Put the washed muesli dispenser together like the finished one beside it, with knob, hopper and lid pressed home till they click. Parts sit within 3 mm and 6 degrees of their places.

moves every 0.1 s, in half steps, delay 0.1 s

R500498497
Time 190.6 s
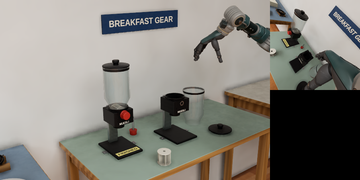C518 R584581604500600500415500552096t515488623i521606624m504606625r487607622l472604602e668567633

B504502500
B514508500
B526515500
R492504496 B536520500
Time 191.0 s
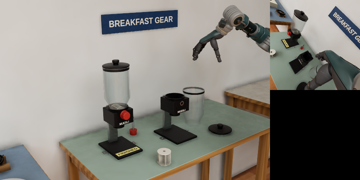C518 R581581604499600500415500552096t515488623i521606624m504606625r487607622l472604602e665567633

B540522501
B537520500
B528516500
B515509500
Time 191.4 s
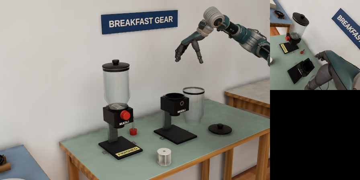C518 R560582605500600500415501552096t515488623i521606624m504606625r487607622l472604602e646567634

hold
hold
hold
hold
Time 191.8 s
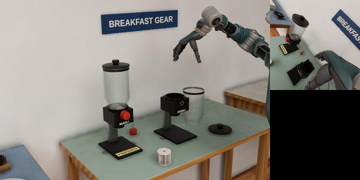C518 R560581605499600500415500552096t515488623i521606624m504606625r487607622l472604602e643567634

hold
hold
R502498496
hold
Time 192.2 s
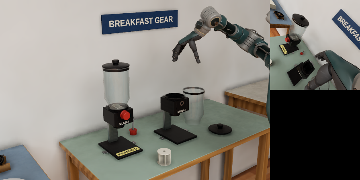C518 R558582604500600500415500552096t515488623i521606624m504606625r487607622l472604602e642567634

hold
hold
hold
R499502493497500500500
R496504485491502502500
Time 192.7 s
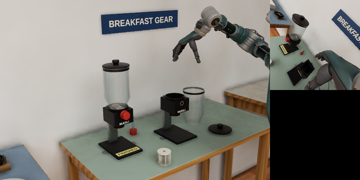C518 R559581604500600499415500552096t515488623i521606624m504606625r487607622l472604602e643567634

R492506478487502506500
R490508472479504506500
R488512463471506508500e508510504
R487514456464508509500e508512504
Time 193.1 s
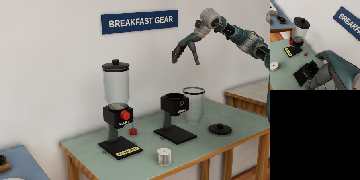C518 R556583599496599487416504554096t515488623i521606624m504606625r487607622l472604602e642568634

R487510449459510510500e507516505
R486508442451512509500e507520505
R485506437444514507500e507522505
R487500433437516505500e507524505
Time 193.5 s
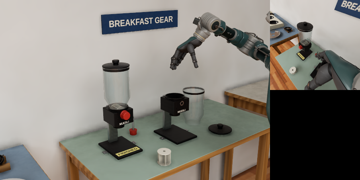C518 R553585587487589456420517557096t515488623i521606624m504606625r487607622l472604602e643571635

R487494430429520501500e511526507
R490486431422522496500e511530507
R491476435416526491500e509530505
R490468441409528487500e512532506
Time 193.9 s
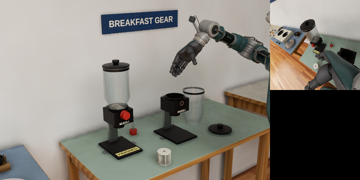C518 R550582571477553419428547551096t515488623i521606624m504606625r487607622l472604602e644576636

R491460448405528482500e515532506
R493454459399528474500e517528505
R491448474394528468500
R487444487389528462500
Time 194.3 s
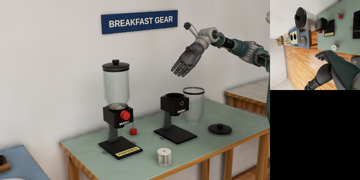C518 R547571561461492408447584515096t515488623i521606624m504606625r487607622l472604602e647582637

R486444501384524456500
R483444517380522451500
R478446531375518447500
R476452540369516444500
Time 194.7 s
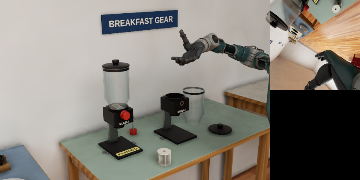C518 R542557565435443450474579445096t515488623i521606624m504606625r487607622l472604602e649588638

R472466551368512443500
R472478557366510444500
R470496558369510444500
R470514555375510445500
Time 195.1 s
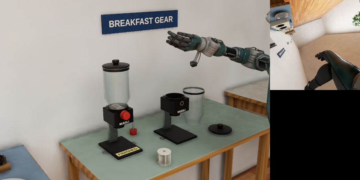C518 R535551580410459512486504401096t515488623i521606624m504606625r487607622l472604602e650590638

R474532550382512447500
R480548542386516449500
R487562534393518451500e492500499
R495572525400520450500e496492501
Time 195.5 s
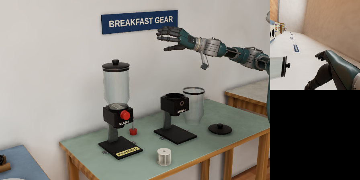C518 R530562592407519532464435434096t515488623i521606624m504606625r487607622l472604602e649589638

R504578517408524451500e496492501
R513580510415526453500e496494501
R521582504424528454500e496494501
R527580498432530455500
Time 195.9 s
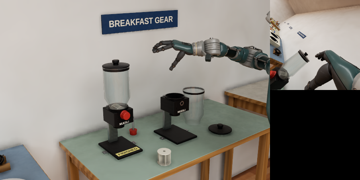C518 R532581596428567517431427493096t515488623i521606624m504606625r487607622l472604602e647588638

R533574493440530458500
R538568490449530459500
R540560488457528463500
R541552487464526465500
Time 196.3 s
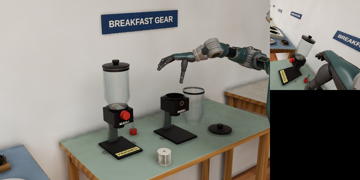C518 R540598594453588496417458537096t515488623i521606624m504606625r487607622l472604602e645588637

R540544488470524470500
R535536489477520472500
R531528490484516477500
R526520491488514482500
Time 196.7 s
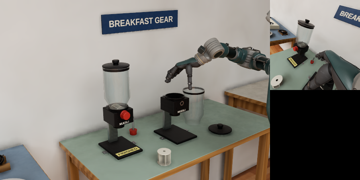C518 R549607591471594482419486557096t515488623i521606624m504606625r487607622l472604602e644589637

R519514492490510488500
R511508494494506492500
R505504496
hold
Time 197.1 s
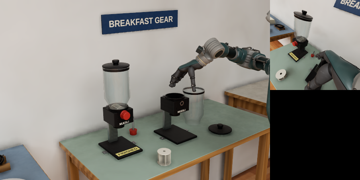C518 R553610590478595478422496563096t515488623i521606624m504606625r487607622l472604602e644589637

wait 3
R502498496
R502496493
hold
hold
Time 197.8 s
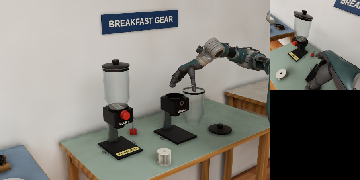C518 R553610590478595478422496563096t515488623i521606624m504606625r487607622l472604602e643589637

R500500497
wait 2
Ri499500500m500490500r500497501
Ri497500500m500466493r500476499l501488505
Ri495500500m501445471r501442481l505457504
Ri495500500m502450457r502439455l507437481
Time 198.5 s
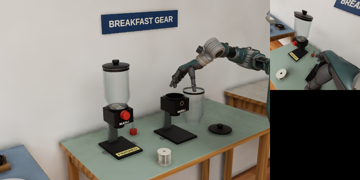C518 R553610590478595478422496563092t515488623i519606624m504584622r487592622l473598606e643589637

Rm502472461r502460450l506449455
Rm501491479l502477458
Rm501498492r501499488l501498474
Rm500499494r501500497l501500494e507478502
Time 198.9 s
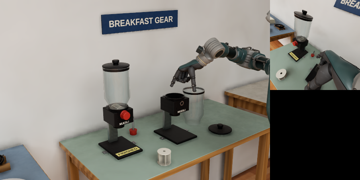C518 R553610590478595478422496563072t515488623i515605624m506544579r489539571l478538566e643589637

R501502494t500502501i500492502r501501495l501500496
R496528483494504505500t500507502i500487502m500500497e510496502
R490560469486508511500t500512501i500484501e510522500
R486584460481512518500t500513501i500488500e504550499
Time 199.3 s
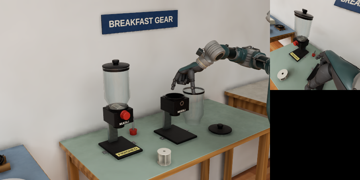C518 R552614588475594475424496564063t515491624i515595626m506543574r490540566l479539560e644587637

R484596451478512521500t500510500i500489500e498572494
R484600449476512522500i500488500e497576490
R484600449476514522500t500503498i500488500
R484600449476514522500t500508499i500489500
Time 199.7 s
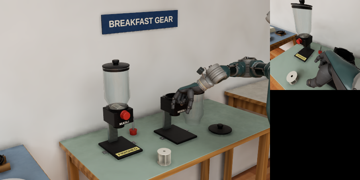C518 R547635578459584464430497572043t515504625i515580626m506543574r491540566l479539560e643601636

R484602449476512522500t500511500i500488500
R481602451478512521500t500512500i500488500e499596464
R479600452481512518500t500511500i500489500e496590460
R477588459487508513500t500510500i500494500e493574459
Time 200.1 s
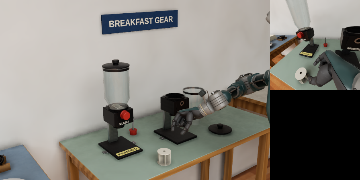C518 R543656567444569455437500578024t515515624i515566626m506543574r491540566l479539560e642621630

R478570469494504508500t500510500i500497500e491554466
R486540483t500511500
R495514494t500505500i501496499
Rt501515496i503482494m500500498r499500498l500501498
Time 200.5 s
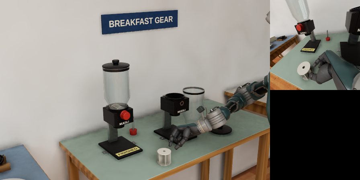C518 R539669561439564453439500580010t515527625i515561626m506543574r491540566l479539560e640634623

Rt500503500i500500499m499500500r499500500l500501500
Rt500507499i500496499m500500499l500500499
Rt501514495i501491496m500500498r500500498l500500498
R500500497t500498501i499505502m500500501r500500501l500499500
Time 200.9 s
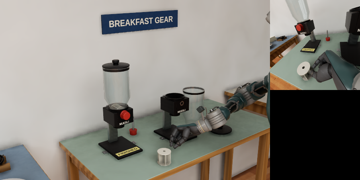C518 R539669562439565454439500580000t515535623i517554624m506544573r490540566l479539559e640634623

Rt499495502i498509503l500500501
Rm500500502r500500502
hold
R500502497i500502500
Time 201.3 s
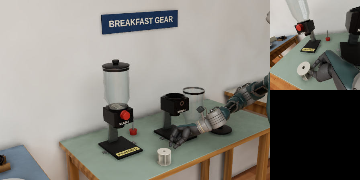C518 R539669562439565454439500580003t515533624i516560626m506544575r490540566l478539559e640634623

R492516494
R483534488501498502500
R478542482
R479538481500498500500e482518481
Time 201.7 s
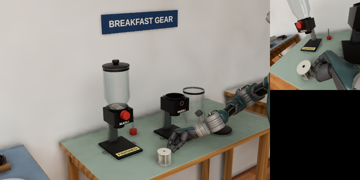C518 R536674560439564453439499579005t515533625i516561626m506544575r490540566l478539560e639636621

R487522487e487508490
R496508495e497502497
hold
hold
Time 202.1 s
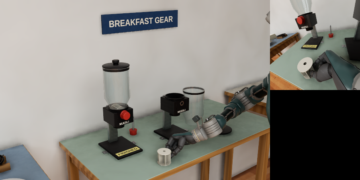C518 R534678558440564453438500579005t515533625i516561626m506544575r490540566l478539560e637639618

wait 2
R499498496t500506500i500495500
R498498494
R495500494t500506500i500494500
R496500495t501506500i501494500
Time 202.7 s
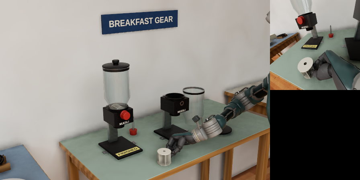C518 R534678558440564453438500579000t515537625i516557626m506544574r490540566l478539560e636639618

Rt500505500i501494500
R500498497t501505498i501494498m500500499r500500499
Rt501509496i502491496m500500497r500500497l501500498
R500494497t501511495i502490495
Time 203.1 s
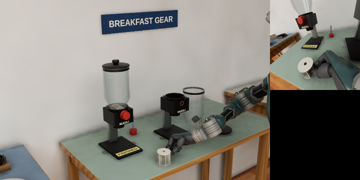C518 R533678558440564453438500579000t515540625i516554626m506544574r490540566l478539560e636639618

R500468497t501512496i502490496m500500497r500500497l501501497
R500440497t501511497m500500497r500500497e490474516
R500422497t501510497m500500497l501500498e484464521
R502420499i501489496m500500497r500500497l500500498e484464518
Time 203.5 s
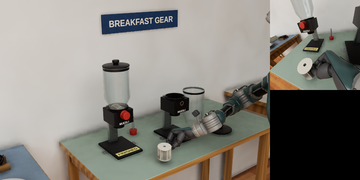C518 R533670558440564453438500579000t515541624i517554626m506544570r490540562l479540556e635636619

R500448497e492478512
R500482497t502509497m500500497r500501497l500500498
R500498497
Rm500500497r500501497l500501498
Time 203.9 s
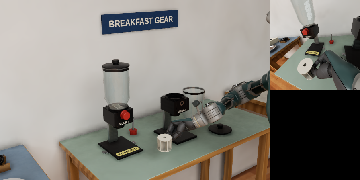C518 R533661558440565453438500579000t515541624i516554626m506544567r490540559l479540554e633632622

R500496497
R501476502510492500500m500501497r500501498l500501498
R501452507519484498500
R502436512525478495500e487432531
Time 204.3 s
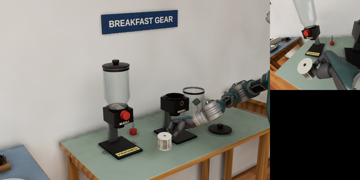C518 R533657558442567454435496576000t515541624i516554626m506544564r490541557l478541552e632630623

R502430512527476496500r500501499l500501499e488422533
R502428512529474494500
R502428512529474494500
R503430513529474494500
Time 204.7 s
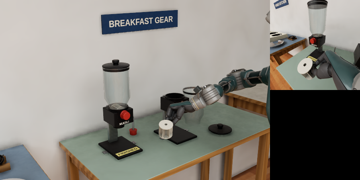C518 R534643562453578459423485562000t515541624i516554626m506545563r490542556l478542551e630615629

R504434517529474494500
R505440525529474494500e511422517
R504444530527474496500
R506450536527474496500
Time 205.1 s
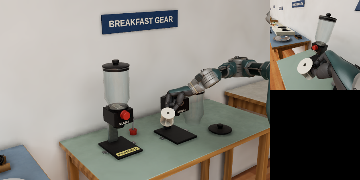C518 R535630567463587469412478541000t515541624i516554626m506545563r490542556l478542551e630599633

R507456541529474494500
R510462546530476496500
R509468552529476497500
R511474555527474496500
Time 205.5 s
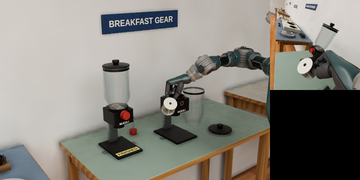C518 R537621578471594482405474519000t515541624i516554626m506545563r490542556l478542551e636587635

R511476558529474494500
R512478560529474494500
R512480560529474494500e534476503
R512480560530474496500e530478502
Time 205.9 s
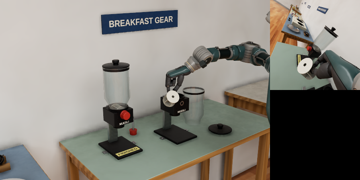C518 R539616591477597497403477495000t515541624i516554626m506545563r490542556l478542551e644581637

R512480560530474496500
R511480561529476494500
R512480560529476494500
R512480560530474496500
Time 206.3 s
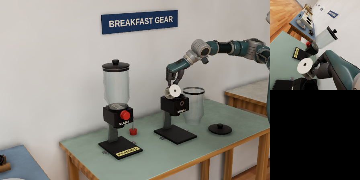C518 R542612606480597513405484473000t515541624i516554626m506545563r490542556l478542551e650577637

R514480561530474496500t503510497r499501500
R515484563529474494500
R512492560529476494500
R510520544520482496500e514504501
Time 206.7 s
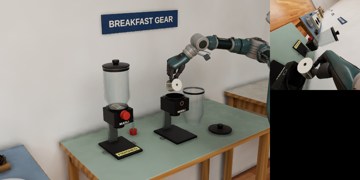C518 R545609621479593530412495453000t515541624i516554625m506545563r490543556l478542551e653577637

R506546523512490498500
R504538507507496499500
hold
hold
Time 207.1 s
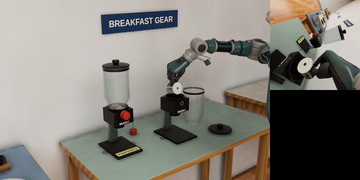C518 R546615626478590536415501447000t515541625i516554626m506545563r490543556l478542551e655578638

hold
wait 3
R503500497
R505504496
R503510495
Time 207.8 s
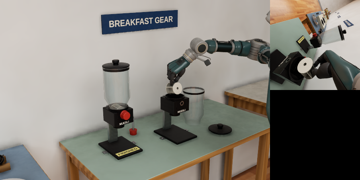C518 R546615626478590537415501447000t515541625i516554626m506545563r490543556l478542551e656578638

R502514496
R500514497
R500514497
R499514498504500502500
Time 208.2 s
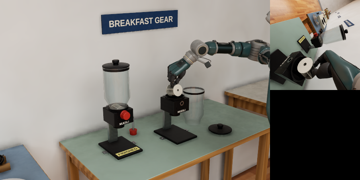C518 R547618626478590537415501447000t515541625i516554626m506545563r490543556l478542551e656579638

R500512500508500504500
R503514495515500509500
R509518485520500515500
R510528481520498515500
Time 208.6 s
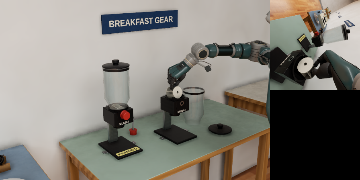C518 R546621626475587542415501447000t515541625i516554626m506545563r490543556l478542551e657581638

R510534484516500510500
R507534489509500505500
R502530493
R502518496
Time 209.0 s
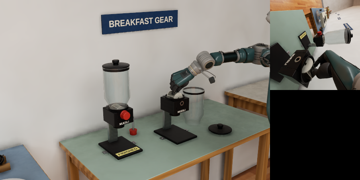C518 R548628624468580551415501447000t515541625i516554626m506545563r490543556l478542551e660584638

R500506497
hold
hold
R500500497t502508497i501492497
R500502497t500503499i500497499
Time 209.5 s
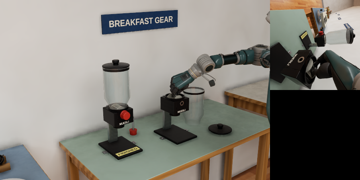C518 R548630624468580551415501447000t515541625i516554626m506545563r490543556l478542551e660585638

R502504496t500499500i500501500
Rt500499500i500501500
R500496497t500498500i500502500
R499486498t501498500i500502500
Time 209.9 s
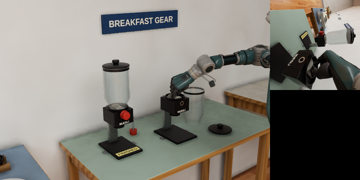C518 R548631624468580551415501447000t515539625i516556626m506545563r490543556l478542551e660586638

R493460498498504501500t500494500i499506500m500500502r500499501l500499501e497480500
R483438501497510500500t500490500i499510500r500499502
R463450505493522498500i499508500m500499507r500498506l500499504
R444478507490532498500m500499504r500499504l501498506
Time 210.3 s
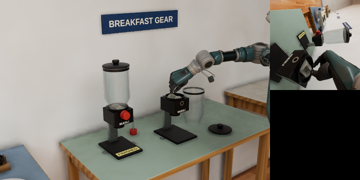C518 R546623624470580552413500450004t515534625i516561626m506545564r490542557l478541551e658582638

R436494511489536499500m500499507r501497504
R439498511489536499500m500500505r500499505l501500503
R441498510489536499500m500500505l501500502
R439500511489536499500e421492479
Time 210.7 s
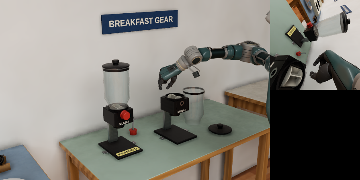C518 R534621627484585550404498473011t515529625i515566626m506543571r490539562l478539557e642580636

R434508510489536499500e420496475
R428516507489536499500r500500501l500500501e415502469
R423534501489536499500
R418554497490534500500
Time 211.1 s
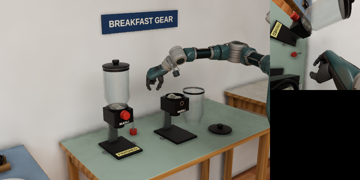C518 R520623630499590544400498500011t515528625i515566626m506543574r490540565l479540559e624579631

R420570490493526501500
R428582484494518499500
R434590479497512500500
R443592477498508501500e436546441
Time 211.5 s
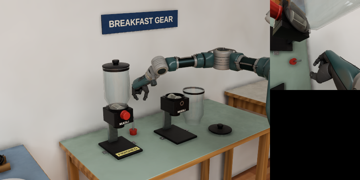C518 R503637628508593537402500521011t515528625i515566626m506543574r490540566l478540559e605586620

R454582478
R466566481
R483540485
hold
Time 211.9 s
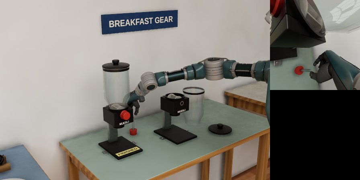C518 R493655624509593536403500525011t515528625i515566626m506543574r490540566l478540559e594595609

hold
R502498499
hold
hold
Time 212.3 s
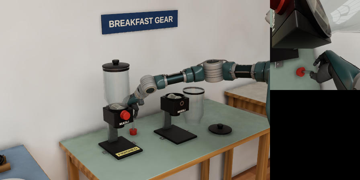C518 R492656624509593536403500525011t515528625i515566626m506543574r490540566l478540559e593596608

hold
hold
R508508504502490499500
R514520511502484499500
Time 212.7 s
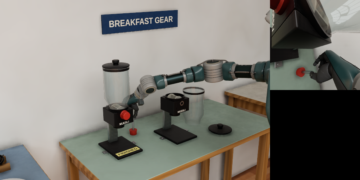C518 R492657624508593536403500524011t515528625i515566626m506543574r490540566l478540559e593597608

R514530520500488500500
R509532521500494500500
R504522512
R503506503
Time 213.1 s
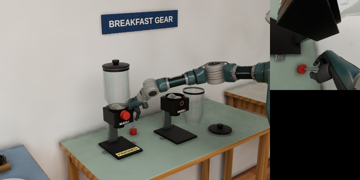C518 R494663628506593537401501516011t515528625i515566626m506543574r490540566l478540559e596600611

hold
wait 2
R502500499t500504500i500496500
Rt500506500i500494500
Ri500494500
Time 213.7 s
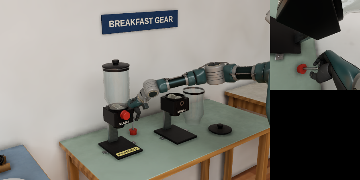C518 R494663629506593537401500516010t515529625i515565626m506543574r490540566l478540559e596600611

R502500496t500505500i501494500
Rt500505500i501494500
Rt500505500i501494500
Rt500503499i500496499
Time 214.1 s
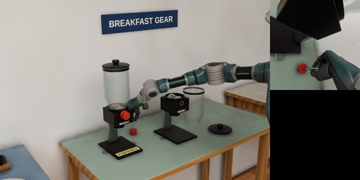C518 R494664629506593537401500516001t515535625i516558626m506543574r490540566l478540559e596601611

Rt501507497i501492497m500500498r500501498l501500499
Rt501508497m500500497r500500497l501500497
Rt501510497i502491497m500500497
Rm500500497r500500497
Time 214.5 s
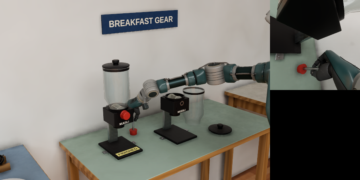C518 R494664629506593537401500516000t515535624i516556626m506544572r490540564l479540558e596601611

Rm500500497r500500497l500500498
R502494496m500500497l500500498
R510474484496500501500m500500497r500500497l500500498
R520456468491500502500m500500497l500501498
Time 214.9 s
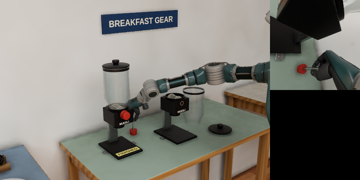C518 R494664629506593537401500516000t515536624i517557626m507544569r490540561l479540555e596600611

R536462442485500504500e531476534
R549484418480502504500m500501498r500501498l500501498
R555498409476502502500
R553500407476502502500
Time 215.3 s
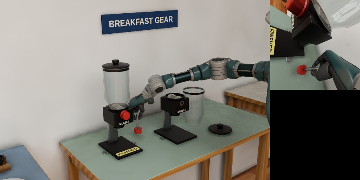C518 R501657617504596527401499516000t515536624i517557626m507544566r490540559l478541553e603596618

R553502407474500503500t502509498m500500499r500502499
R553500407474500503500e528510518
R553502407475502505500
R549502405477502503500
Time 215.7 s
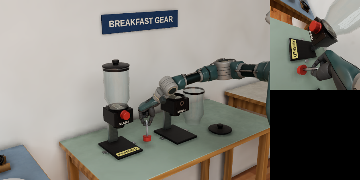C518 R512658597501600509401500517000t515536625i517557626m507545565r490542557l478541552e611599623

R549502405476502502500
R546504408474500503500
R536514414474500503500e511526501
R526526427477502503500
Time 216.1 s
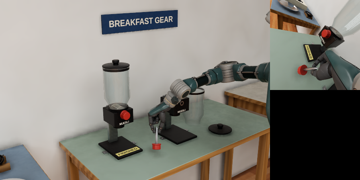C518 R523658576498600491402500518000t515536625i517557626m507545564r490542557l478541552e615604625

R518538462484502503500
R514546499490500500500
R512548527
R509548536
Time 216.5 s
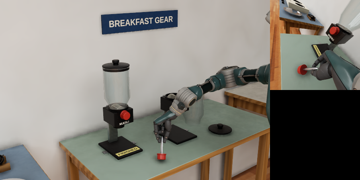C518 R527666568496598479402500519000t515536625i517557626m507545564r490542557l478541552e618610625

R507548533
R505544525
R503528513
hold
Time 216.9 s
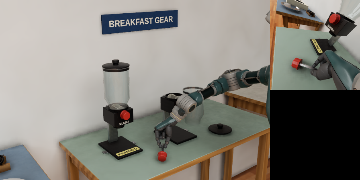C518 R528676575497598478402501519000t515536625i517557626m507545564r490542557l478541552e623614626

R502500499t503509497
Re500494503
hold
hold
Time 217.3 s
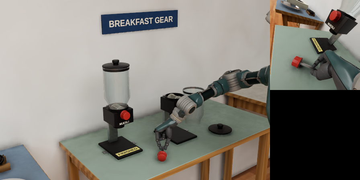C518 R529678576496598478402501519000t516536625i517557626m507545564r490542557l478541552e623614626

R500500497500500500500t501507498i500493498
Rt500502499i500498499
R500498497t500499500i500501500
Rt500499500
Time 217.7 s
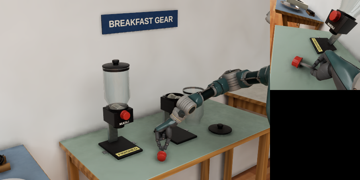C518 R528678576496597478402501519000t516536625i516557626m507545564r490542557l478541552e623614626

Rt500498500i500502500
Rt500498500i500502500
Rt500495500i499506500m500500502r500499501l500500501
Rt500490500i499510500m500498504r500499502
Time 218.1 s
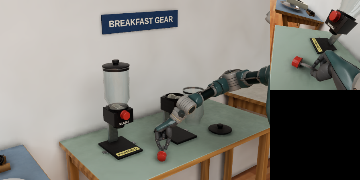C518 R528677576496597478402501519003t516534625i516559626m507545564r490542557l478541552e623614626

Rt499486500i499514500m500498505r500498506l501498505
Rt499483499i499516499m500499504r500499506
Rt499485499i499515499m500499504l500500503
Rm500501505r500500503l500500503
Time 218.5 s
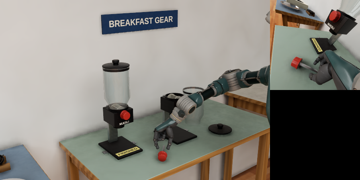C518 R528677576496598478402501519023t515520625i515573626m507543569r490540562l479539556e623614626

Rl500500502
Rr500500502
Rl500500501
hold
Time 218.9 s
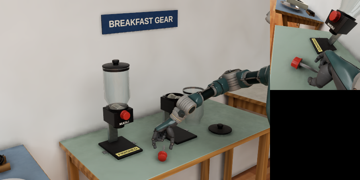C518 R528677575496598478402501519038t515510624i515583625m507544574r490540566l478539559e623614626

R501496494
R497480484504500499500
R496464473510500500500
R494470464520500496500
R495490463529500494500
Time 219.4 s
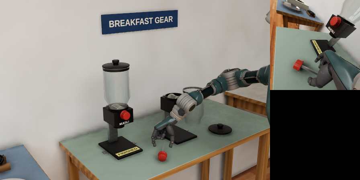C518 R528673572497598483402500519038t515510624i515583625m507544574r490540566l478539559e620613625

R495500463533500493500
R494502464533500493500
R494502464533500493500e439488457
R495502465536500494500e437484451
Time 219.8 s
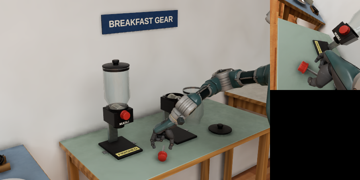C518 R526673566502600507402501519038t515510624i515583625m507544574r490540566l478539559e608611618

R495502465536500494500
R494504464533500493500
R494504464533500493500
R495504465533500493500
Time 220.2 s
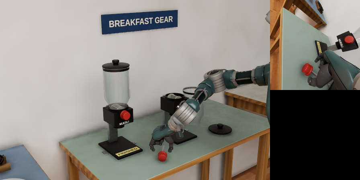C518 R525673559507595532402500519038t515510624i515583625m507544574r490540566l478539559e595609607

R496502470529498494500
R497502474523498497500
R499500486514500499500
R501500494
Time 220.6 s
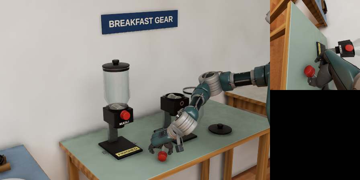C518 R524674554509586550402500519038t515510624i515583625m507544574r490540566l478539559e587609595

hold
hold
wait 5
R502500499
hold
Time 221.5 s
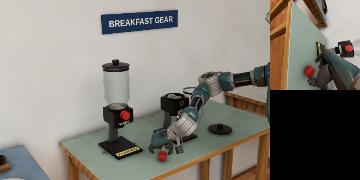C518 R524674554510586551402500519038t515510624i515583625m507544574r490540566l478539559e586609594

R502500499
R502500499
hold
R502502499t500504500i500497500
R505512503t500506500i500494500
R509522508499502498500e504506505
R509526508t500504500i500495500
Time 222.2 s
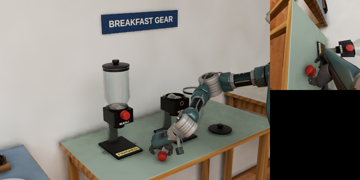C518 R525676555510586551402500519032t515514624i515579625m507544574r490540566l478539559e586610594

R505524506t500503500i500495500
R504516502t500503500
R503506500t500504500i500496500
Ri500496500
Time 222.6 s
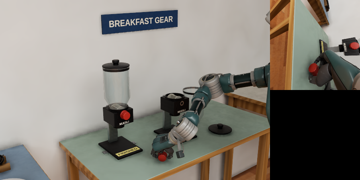C518 R526680556511586550402501520026t515518624i515574625m507544574r490540566l478539559e587611595

Rt500504500i500496500
Ri500496500
Rt501505499i501494499
Rt502521495i503479494m500500498r500500498l501500498
Rt504535488i506466486m500500497r500500497
Rt504539485i506462483m500500497l501500497
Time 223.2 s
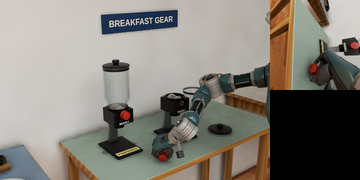C518 R526680557511586550402501520020t515521624i515570625m507544574r490540566l479539559e587612595

Rt504540484i507462482m500500497r500500497
R502492499t504540484i507462482m500500497r500500497l500500498
R503462500502498499500i506461482m500500497l500500498
R506428501502492496500m500500497r500500497l500500498
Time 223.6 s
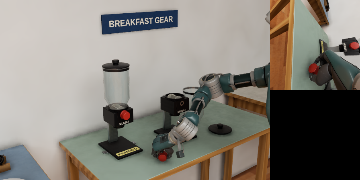C518 R526679557511586550402501520019t515523624i516569625m507544570r490540562l479539556e587611595

R511402504500482490500e506434536
R519392508499476483500m500500497r500500497l500501498e513422544
R527392514500472482500e521428545
R538400518499468480500m500500497r500501498l500501498e532436549
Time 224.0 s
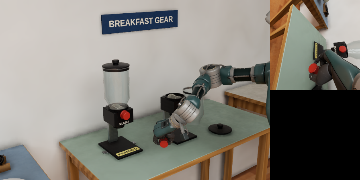C518 R528661558511585551401508508018t515523624i516569625m507544566r491540559l479540554e589599601

R550414526499468480500e544442557
R563430533501468479500
R578448542499468477500m500501499r499501499l500501499
R588464547499468477500
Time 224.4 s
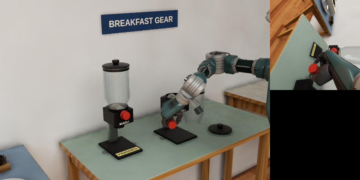C518 R539642564511584554404522485018t515523624i516569625m507544564r491541557l479541552e598586613

R596482551499470480500
R599494551500470482500r500502499e599486561
R600498553500472482500
R593500553499474480500
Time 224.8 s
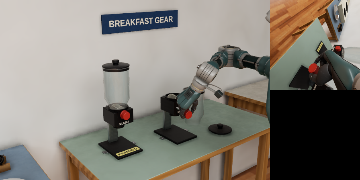C518 R559637575510583556414535463019t515523624i516569625m507545563r490542556l478542551e617582627

R558500558500480484500
R522500559500488490500
R502500537501494494500
hold
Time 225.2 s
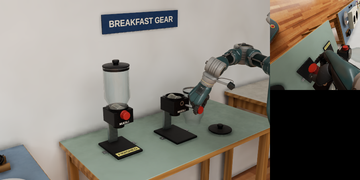C518 R572637588510582557425543450019t515523624i516569625m507545563r490543556l478542551e636582635

R500500497
hold
hold
hold
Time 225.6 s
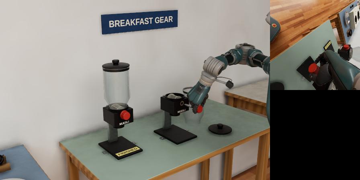C518 R572637589510582557426544449019t515523624i516569625m507545563r490543556l478542551e638583636

Rt506540484i506461482
hold
hold
hold
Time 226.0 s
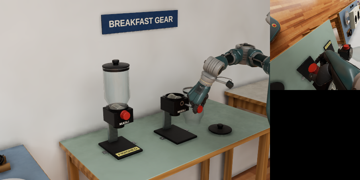C518 R572637590510581557426544449019t516523624i516569625m507545563r490543556l478542551e638583636

R489502506501502502500
R480504516
R478502521501502502500
R484500518
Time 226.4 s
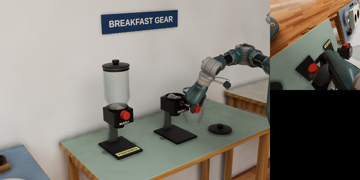C518 R569637592510581557425544450019t516523624i516569625m507545563r490543556l478542551e637583636

R492498512501500502500
hold
R500498497
hold
hold
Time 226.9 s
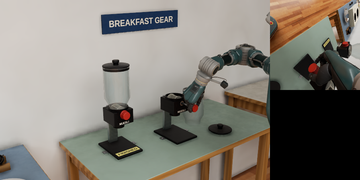C518 R567637595509581558425544451019t516523624i516569625m507545563r490543556l478542551e638583636

hold
hold
R501498494
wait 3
R490500513
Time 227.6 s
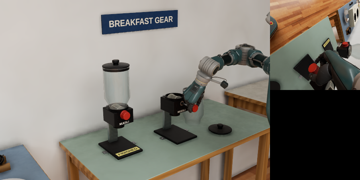C518 R567637594509581558425544451019t516523624i516569625m507545563r490543556l478542551e638583636

R480500529
R477500532e506494501
R480498526e507492502
R489498514e503502500
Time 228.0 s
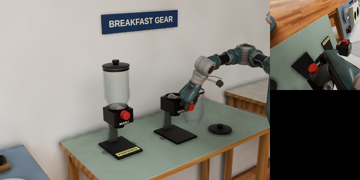C518 R563637600510581558425544451019t516523624i516569625m507545563r490543556l478542551e639583636

Re503502500
hold
hold
R490498510
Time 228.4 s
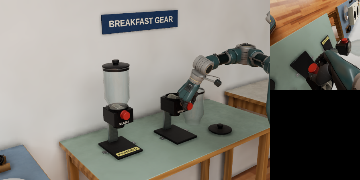C518 R562637602509581558425544451019t516523624i516569625m507545563r490543556l478542551e639583636

R482498525
R479500528
R480500526t503539483
R483498524
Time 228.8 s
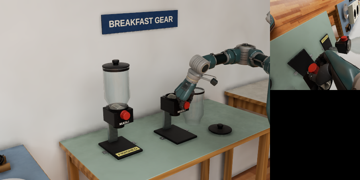C518 R559637607510581558425544451019t517523624i516569625m507545563r490543556l478542551e639583636

R484500521
R484500521
R479500528
R478500531
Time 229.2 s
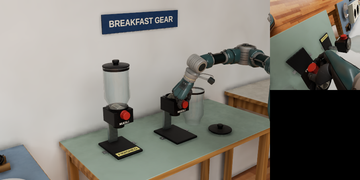C518 R557637609510581557426544450019t520523624i517569625m507545563r490543556l478542551e638584636

R475502533
R478502531
Rt497541484
hold
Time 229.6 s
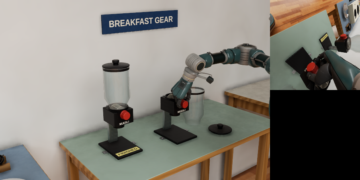C518 R556637610510582557426544449020t524522624i518569625m507545563r490543556l478542551e638584636

hold
R486504521t497532490i502470489
R491504515t498511498i500489498
R495504509t499500500i500501500
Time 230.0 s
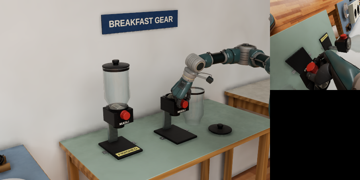C518 R556637610510581557426545449020t525521624i518568625m507545563r490543556l478542551e638584636

R500504503t499499500i500502500
R506504495t498499500i500502500
R513500484t499499500i500502500
R523498465t498495499i500506500m500500502r500499501l500499501
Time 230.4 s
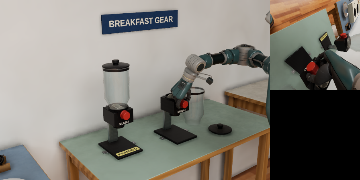C518 R556638611510581558425544451025t525518624i518571625m507545563r490543556l478542551e638584636

R536496450t495490500i499513500m500499506r500499502l500500503
R554490449497504503500t493491500i498512500r500498506l500499503
R570484459490508503500t493494501i497507500m500500506r500499504l501498506e552492509
R580476497482514507500t495498500i498502500m499500506r500497504
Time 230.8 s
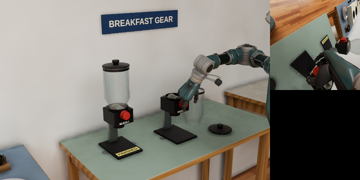C518 R565636602509582556423542451039t519510624i517583625m507544568r490541560l478541554e641584637

R580468538476518509500r500498504l500500503
R564466572475520510500l500500502
R542468592476520509500m500500501l500500502
R527470599476520509500r500501501
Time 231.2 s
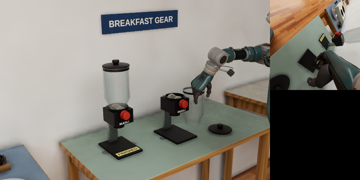C518 R581630611509591540415528456040t516509624i515584625m506544574r490539564l478540558e666584638

R521472602478518508500r500501501
R515474604478518508500r500501501
R508476607479518509500
R498478608479518509500r500500501e509494495
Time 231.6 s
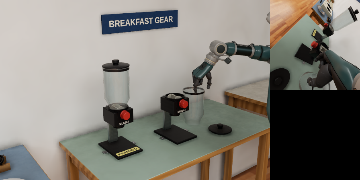C518 R584625633508597522408515464040t515509624i515584625m506544574r490540565l478539560e681586635

R491480606479518509500
R482488605479518509500
R480500599479518509500
R486526568487514506500
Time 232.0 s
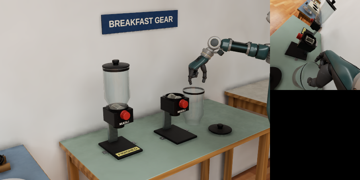C518 R582622656503600505403504476040t515509624i515584625m506544574r490540566l478539560e680585635

R494546533495508504500
R499534508498502501500
R501512502
R500500497
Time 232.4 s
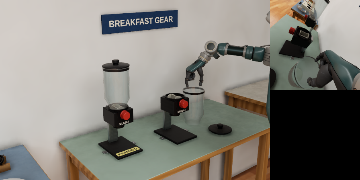C518 R580629664500600499402500480040t515509624i515584625m506544574r490540566l478539560e676587636

hold
hold
Rt499495501i500508499m500501505r500500501
Rt500480499i502523495m499510522r499501514l501498505
Rt500466491i504533490m498545540r496524541l499506529
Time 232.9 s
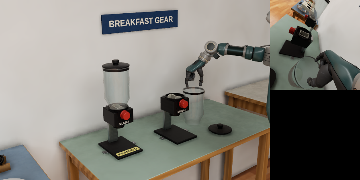C518 R580629664500600500402500480042t515508624i515586625m506544575r490540566l478539560e676587636

Rt499464485i506537484m498577531r494564545l494540545
Rt498474485i504525486m499576511r496588522l488578526
Rt500486489r499569499l491577499
Rt501494494m500518493r503534489l494548480
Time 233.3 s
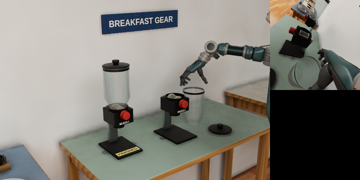C518 R580629664501600500402500480096t514470612i520626611m504612615r485595616l472574606e676587636

Rt501498497r502510494l501517484
R502502496t500504503i500497503m500497503r501499502l504495504
R502520493501500502500t500505505i500495505m500495505r500497504l504495505
R504540492i500494505l502494505
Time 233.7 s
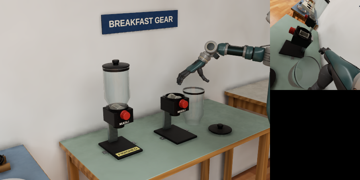C518 R580629664500600500402500480096t515464607i521629608m504630609r487630605l470620590e676587636

R505546493t500504503i500493505m500495504r500495504l500495504
R502540496t500504502i500493505m500494504r500494504
R500524497t500503502m500494504r500494504l500495504
Rt500503502i500495504m500495504r500495504l500495504
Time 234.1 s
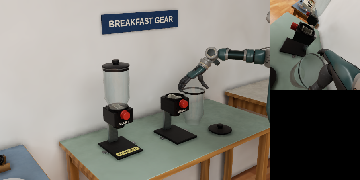C518 R581638663500600500402500480096t515470612i521621614m504623615r487623611l472611597e678589636

Ri500495504m500495504r500496503l500495503
Rt500502502i500494504m500495504r500495503l500495503
R502498496t500504502i501499500m500494503r500495503l500496503
Rt500505503m500494503r500495503l500499501
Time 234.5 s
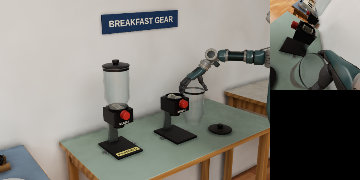C518 R581639663500600500402500480096t515474615i521617618m504616620r487618615l472605602e678590636

Rt500505503m500494503r500496503l500499501
Rt500504503m500498502r500496503l500499501
Rt500504502m500501499r500496503l500498501
Rt500510503i499495502m500496500l500503498
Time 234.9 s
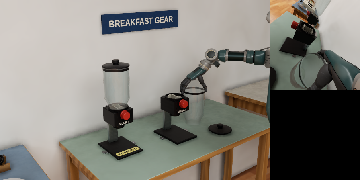C518 R581639663500600500402500480096t515479618i521616618m504612623r487612619l472603603e678590636

Rt500522505i499488504m500491501
Rt501532506i499482506m500485503
Rt500529505m501484503r500496501
Rt500529504i500482506m501482503r501491502
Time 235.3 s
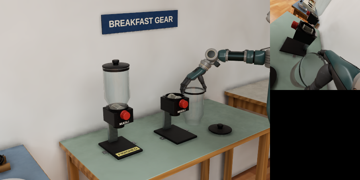C518 R581639663500600500402500480096t515485620i521614618m503613622r487610621l472606601e678590636

R500494497t499529504l500499501
R501464494r501493502
R502428490501498502500
R508402478500492503500
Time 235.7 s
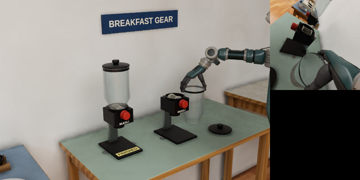C518 R581634663500600500402500480096t517485621i522614619m503613622r487609621l471605602e678589636

R512392470498490504500t496528503e503478497
R511390466498488504500e502478499
R511392466500488503500e497480500
R512394464498486501500t495526503i499480506m502480503r501491502e490476500
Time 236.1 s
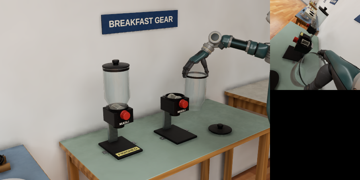C518 R583612657497600499404497472096t517486622i522615618m503614622r487610621l472605602e679585636

R511392463497486503500
R505392462498486504500
R497398458498486504500t494526502
R474412449498484504500
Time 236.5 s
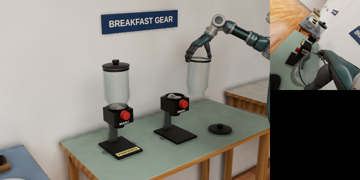C518 R584589649495600498407494462096t517486622i522615618m503614623r487609620l472605602e676580636

R450428442498484504500
R426452441498484504500t493525502
R414474442497486503500
R406490442497486503500e425482497
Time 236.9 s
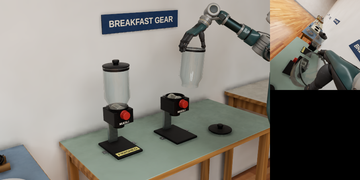C518 R572576638492600495413491452096t515487622i522615618m503614622r487610620l471605602e663574637

R409500445498488504500e432484493
R432520458499492506500t494524502m502479503
R457536473500494503500
R483526488
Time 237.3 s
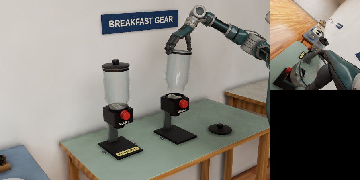C518 R554579628491599493417489445096t515487622i522615618m504614622r487610620l472605602e648571636

hold
R503498495t495523502i499479506r501490503
hold
hold
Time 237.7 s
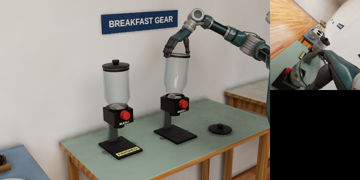C518 R553581627491599493418488445096t514487622i522615618m504614623r487610620l472605602e647572636

hold
Rt495522502m502478503r501489503
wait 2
R500510497498500501500
R500522497
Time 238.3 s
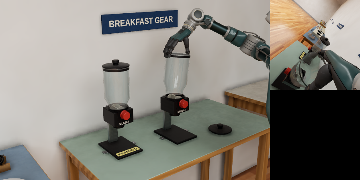C518 R553581627490599493418488445096t515487622i522615618m504614623r488610620l472605602e647572636

R504518499
R508508501t496521502r500488503
R508502501
R507500499
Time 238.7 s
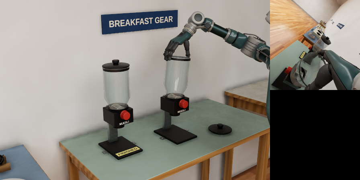C518 R554585628490599492418488445096t515487622i522615618m504614623r488610620l472605602e649575637

R499500496502500496500
R491500489505500491500
R485500484507500489500
R482498484508500491500t497521502i498479506m502477503
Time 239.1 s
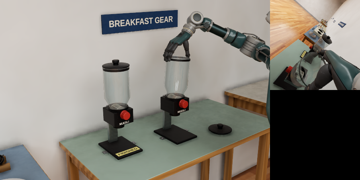C518 R553586627494600494417492444096t515487622i522615618m504614623r487610620l472605602e647574636

R482498484508500491500
R485500484506500492500
R490500488503500495500
hold
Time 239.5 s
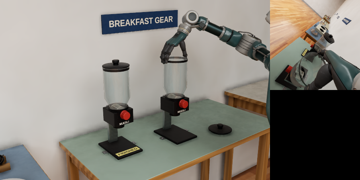C518 R549586625500600499417500444096t516486622i522615618m504614623r487609621l472605602e641571635

hold
hold
R502506496
R500516497t495522502r501488503
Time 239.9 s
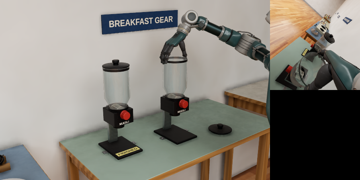C518 R549586625501600499417500444096t516486622i522615618m504614623r487609621l471605602e641571635

R500520497
R499528498
R499534498
R499538498t500531503i499482506m500485502r500494502
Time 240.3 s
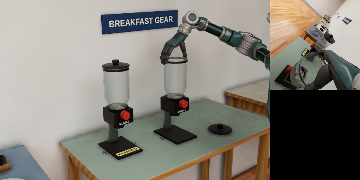C518 R549587625499600500417499444096t516486622i521615618m504614623r487609621l472605602e641572635

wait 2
R499536498
hold
Rt500523503i500486505m501488502r501495502
R499532498t500508502i500495502m500496501r500498501
R499526498t500499500i500501500m500501500r500501500
R496520498t500498499i500501499m500501499r500501499l500502499
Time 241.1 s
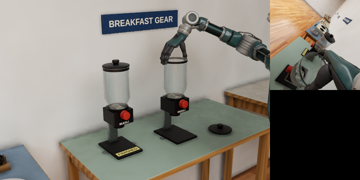C518 R549587625500600500417500444096t516487622i521617617m503615622r487611620l472605602e641572635

R497514497t500498499i500501499m500501499r500501499l500503498e504502502
R499504498t500499499i500501499m500502498r500502498l500503498e506496501
R500496497t499497498i500505496m500506495r500507495l500507495
R502484496t503488493i500509493m501507494r501511492l500512490
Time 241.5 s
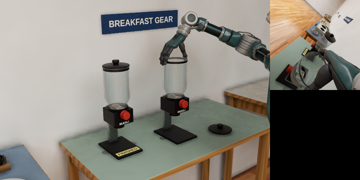C518 R549588625501600500417501444096t517482620i521619615m503617621r486613619l472606601e641571635

R502470496t497487491i500506495r501509494
R502454496t499492494i500502499m501502498r501505496
R502448496t497499498i500497502
R502462496i500496503
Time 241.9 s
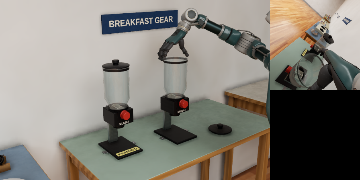C518 R549582625501600499417500444096t516470612i521626610m504623615r487623612l472617592e639569634

Rt500501501i500496503
Ri500498502
hold
R505498496t500501500i500498501m500497502r500497502l500497503
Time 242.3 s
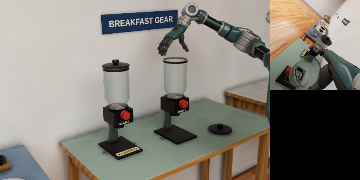C518 R549577625501600499417500444096t515472613i521622613m504623615r488623611l472617592e638567633

R526488507t500505503i500493505m500491506r500491506l500492507
R553478521t500511507i500488508m500488508r500488508l500488509
R582482534t501511507i500489508m500488508r500488508l500489508e564504512
R600494540i500488507m500488505r500488505l500490506
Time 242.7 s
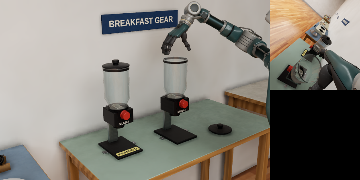C518 R554575627501600499417500444096t515476616i521616618m504616620r488616616l472610598e642567634

R604502542t500505502i500487504m500487502r500488503l500491505
R603508540t500505502i500486503m500488501r500488501
R599524536t500509503m500489500r500488500
R595542531t500509503i500490500m500487500r500488500
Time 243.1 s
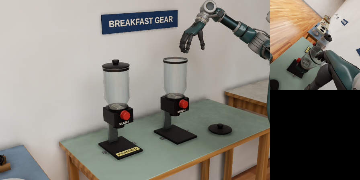C518 R576575637500600499417499444096t515486622i521599625m504600625r488601622l472598605e660571637

R585562521t500509502i500488500m500488500r500488500
R573578510500498500500i500489500m500488500r500488500l501497501
R556594499t500509500i500495500m500495500r500495500l501492503
R541602490t500511500i500495500m500496500r500496500l501487503
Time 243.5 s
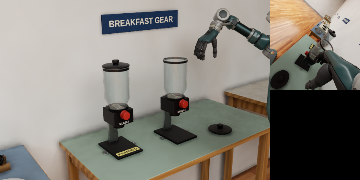C518 R595588642500600499417499444075t515496625i521586625m504585625r488585622l472597606e679580635

R530608486t500511500i500496500
R523608484t500511500
R522608482t500506500i500495500m500497500
R520610481t500500499i500499500m500499500
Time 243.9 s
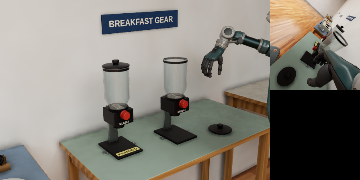C518 R602611640500600499417500444058t515508625i521581626m504582625r488582622l473584609e693586631

R520610481t500500499
R522608482501500502500t500502500i500502500m500501500
R522608482
R522608482e518506490
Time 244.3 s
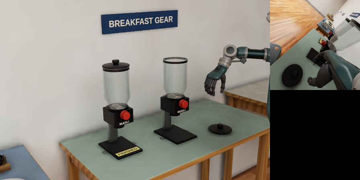C518 R606636637500600500417500444054t515511624i521580625m504580625r488582622l473584609e701587627

R519608482e509508495
R517606483e500506500
R511594488
R508578494
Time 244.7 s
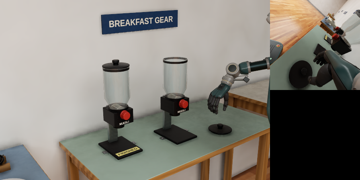C518 R611659634500600500417500444053t515513624i521581626m504581625r488582622l473584609e703589626

R503544495
R502514496
R500498497
hold
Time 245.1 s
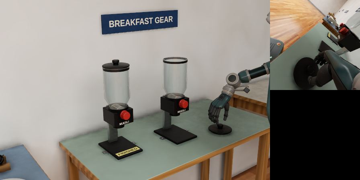C518 R612670633500600500417500443053t515513624i521581626m504581625r488582622l473584609e700590627

hold
hold
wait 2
R501514494t500503500i500497500m500497500r500497500l500497500
R499532493500502500500t500505500i500495500m500495500r500495500l500495500
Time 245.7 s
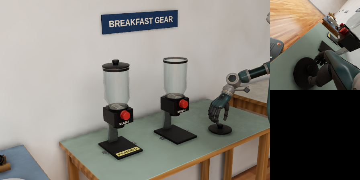C518 R612670633500600500417500444053t515513624i521581626m504581625r488582622l473584609e701590627

R499538493i500495500r500495500
R501532494t500504500i500495500m500495500r500495500l500495500
R502516496t500504500i500495500m500495500r500495500l500495500
R500504497t500504500i500495500m500495500r500495500l500495500
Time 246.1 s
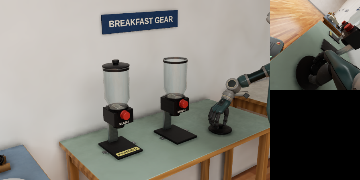C518 R612678632500600500417500444042t515518625i521575626m504575625r488576622l473577609e698591628

Rt500504500i500494500m500495500r500495500l500495500
Rt500504500i500494500m500495500r500495500l500495500
Rt500504500i500494500m500495500r500495500l500495500
Rt500505500i500494500m500495500r500495500l500495500
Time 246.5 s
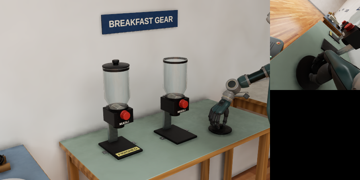C518 R612678632500600500417500444030t515523625i521568626m504569625r488569622l473571609e698591628

Rt500505500i500497500m500495500r500495500l500495500
Rt499500500i500499500m500495500r500495500l500495500
Rt500507499i500495499m500499500r500494500l500494500
Rt501518495i500489497m500497498
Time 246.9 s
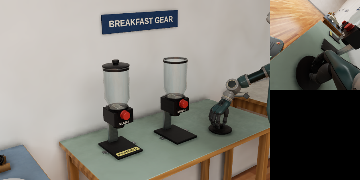C518 R612678632500600500417500444027t515523625i521566626m504564626r488563622l472565609e698591628

Rt502528491i499485495m500495497
hold
R500492497t502525492i499484495m501491497r500498500l500498500
R499464498
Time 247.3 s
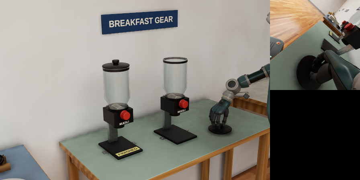C518 R612678632500600500417500444022t515528624i521564626m503566625r488559622l472561609e698591628

R497430500501502502500t503525492i499483495l500499500
R493406504501504502500t503526491i499483494
R488394507500506500500t503527491m500491497
R485392510499508498500
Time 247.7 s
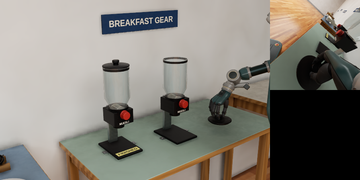C518 R610662633499600500416499446022t515527624i521564626m504565625r488558622l472560609e702589626

R482392510499508498500t503527490
R483392511500508500500
R483392511500508500500
R485392510500508500500
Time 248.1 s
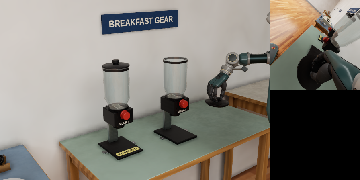C518 R607639636500600500413500451020t515529624i522563626m504564625r488558622l472560609e703587625

R482392510500506500500
R482394510500506500500
R482394510500508500500
R484392508502508499500
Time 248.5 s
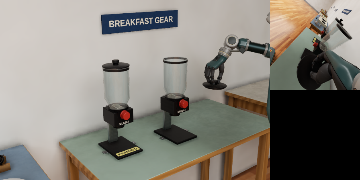C518 R603616639499600500410499456020t515529624i522564626m504564625r488558622l472560609e699587628

R484392508502508499500
R482392510500508500500e447484520
R481392508500508500500e441474520
R473394504500508500500
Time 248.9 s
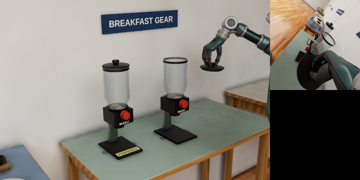C518 R599593642499600500408499462020t515529624i522564626m504564625r488558622l472560609e688586633

R462400498502510499500
R443412487502510499500
R426428475500510500500
R413448466500510500500t504525491i498483494m501491496
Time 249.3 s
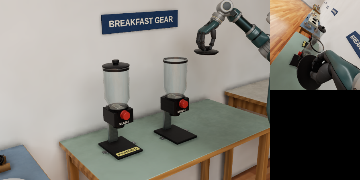C518 R589572641500600500405500468020t515529624i522564626m504564625r488558622l472560609e672578636

R407468459500510500500
R404484455500508500500e428472494
R402494453501508502500
R404498452501508502500
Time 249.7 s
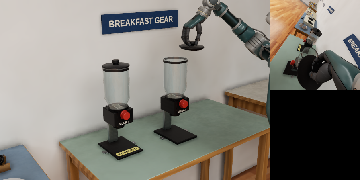C518 R568566633501600499403500475020t516529624i521564625m504564625r488558622l472560609e654571636

R408504454500508500500
R428520463500506500500
R455536477
R483528488501502502500
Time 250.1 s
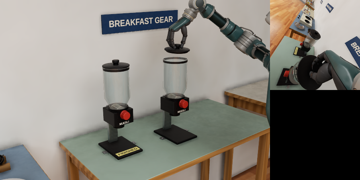C518 R550569624501600499402501480020t516529624i521564625m504564625r488558622l472560609e639568634

hold
R502498496t501525491
R500498497
hold
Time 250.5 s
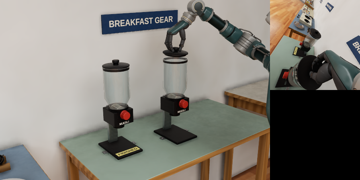C518 R549572624500600499402500480020t516529624i521564625m504564625r488558622l472560609e639570634

hold
hold
R499502496495500497500
R498506494491498492500
R498514494494498492500
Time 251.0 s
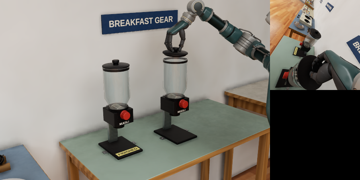C518 R549572624501600498402501480020t516529624i521564625m504564625r488558622l472560609e638570634

R501518494
R502516496e511506504
R503512497
R502510496
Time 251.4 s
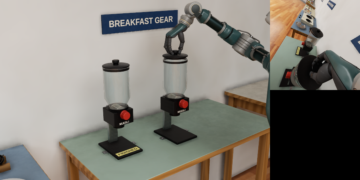C518 R549576624505600495402504479020t516529624i521564625m504564625r488558622l472560609e638571634

R499510496
hold
R500500497
hold
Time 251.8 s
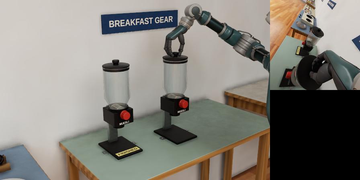C518 R549578624505600495402504479020t516528624i521563625m504564625r488558622l472560609e638572634

hold
R500508497
R500516497
R500520497
R500528497
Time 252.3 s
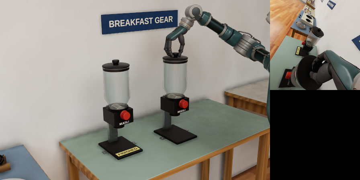C518 R549579623504600495402502479020t516528624i521563625m504563624r488558622l472560609e639572635

R500534497
R502536499t502527490i500485495m500494498
R502536499
hold
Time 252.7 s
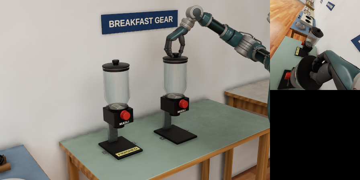C518 R549579623502600495402501480019t516528624i521563625m504563624r488558622l472560609e639573635

hold
R500530497t501514496i500492498m500497499
R500524497t500499500i500499500m500499500
R500518497i500501500m500501500r500501500l500501500
R500512497t500499500i500502500m500502500r500502500l500502500
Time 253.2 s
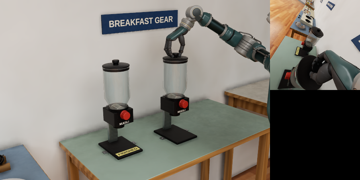C518 R548579623502600495402501480021t516527624i521563624m504563624r488558622l472560609e639573635

R500506497t500499500i500504501m500504501r500503500l500503500
R503498497t500498500i500505501m500504501r500504500l500504500
R502482496t499492500i500512501m500512501r500511500l499513500
R503464497t499486500i500520500m501519501r500516500l500516500
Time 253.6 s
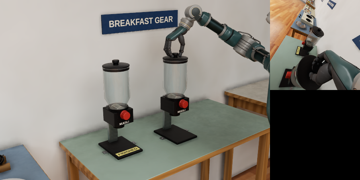C518 R549579624505600495402503479026t516525624i521566625m504566624r488561622l472564609e638573634

R517442496t499483500i499524499m501521500r500521500l498522500
R536432497t500483501i500519500m500518501r500517501l500520499e511468494
R564444502t500486500i500512500m500513500r500518500l501516497e538478502
R584464509t500491500r500513500
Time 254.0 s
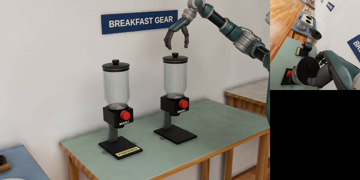C518 R553567624504600495402503479070t515506624i521592625m504590625r488584622l471590609e638568633

R583478510m500503500l501504498
R566486505l500501500
R536492499
hold
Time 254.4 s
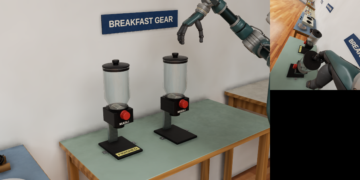C518 R570563626504600495402503479080t515499624i521594625m504594625r488595622l472596607e650568635

R499498496l501500500
Rl500501500
hold
hold
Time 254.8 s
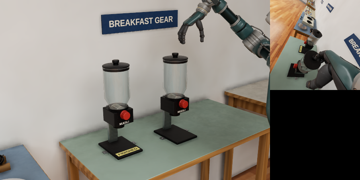C518 R570562626505600495402503479080t515499624i521594625m504594625r488595622l472595607e650568635

hold
hold
hold
hold
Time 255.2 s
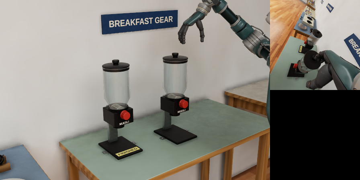C518 R570562626505600495402503479080t515499624i521594625m504594625r488595622l472595607e650568635

hold
hold
hold
hold
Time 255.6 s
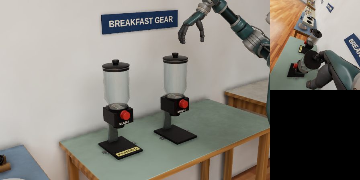C518 R570562626505600495402503479080t515499624i521594625m504594625r488595622l472595607e650568635

done
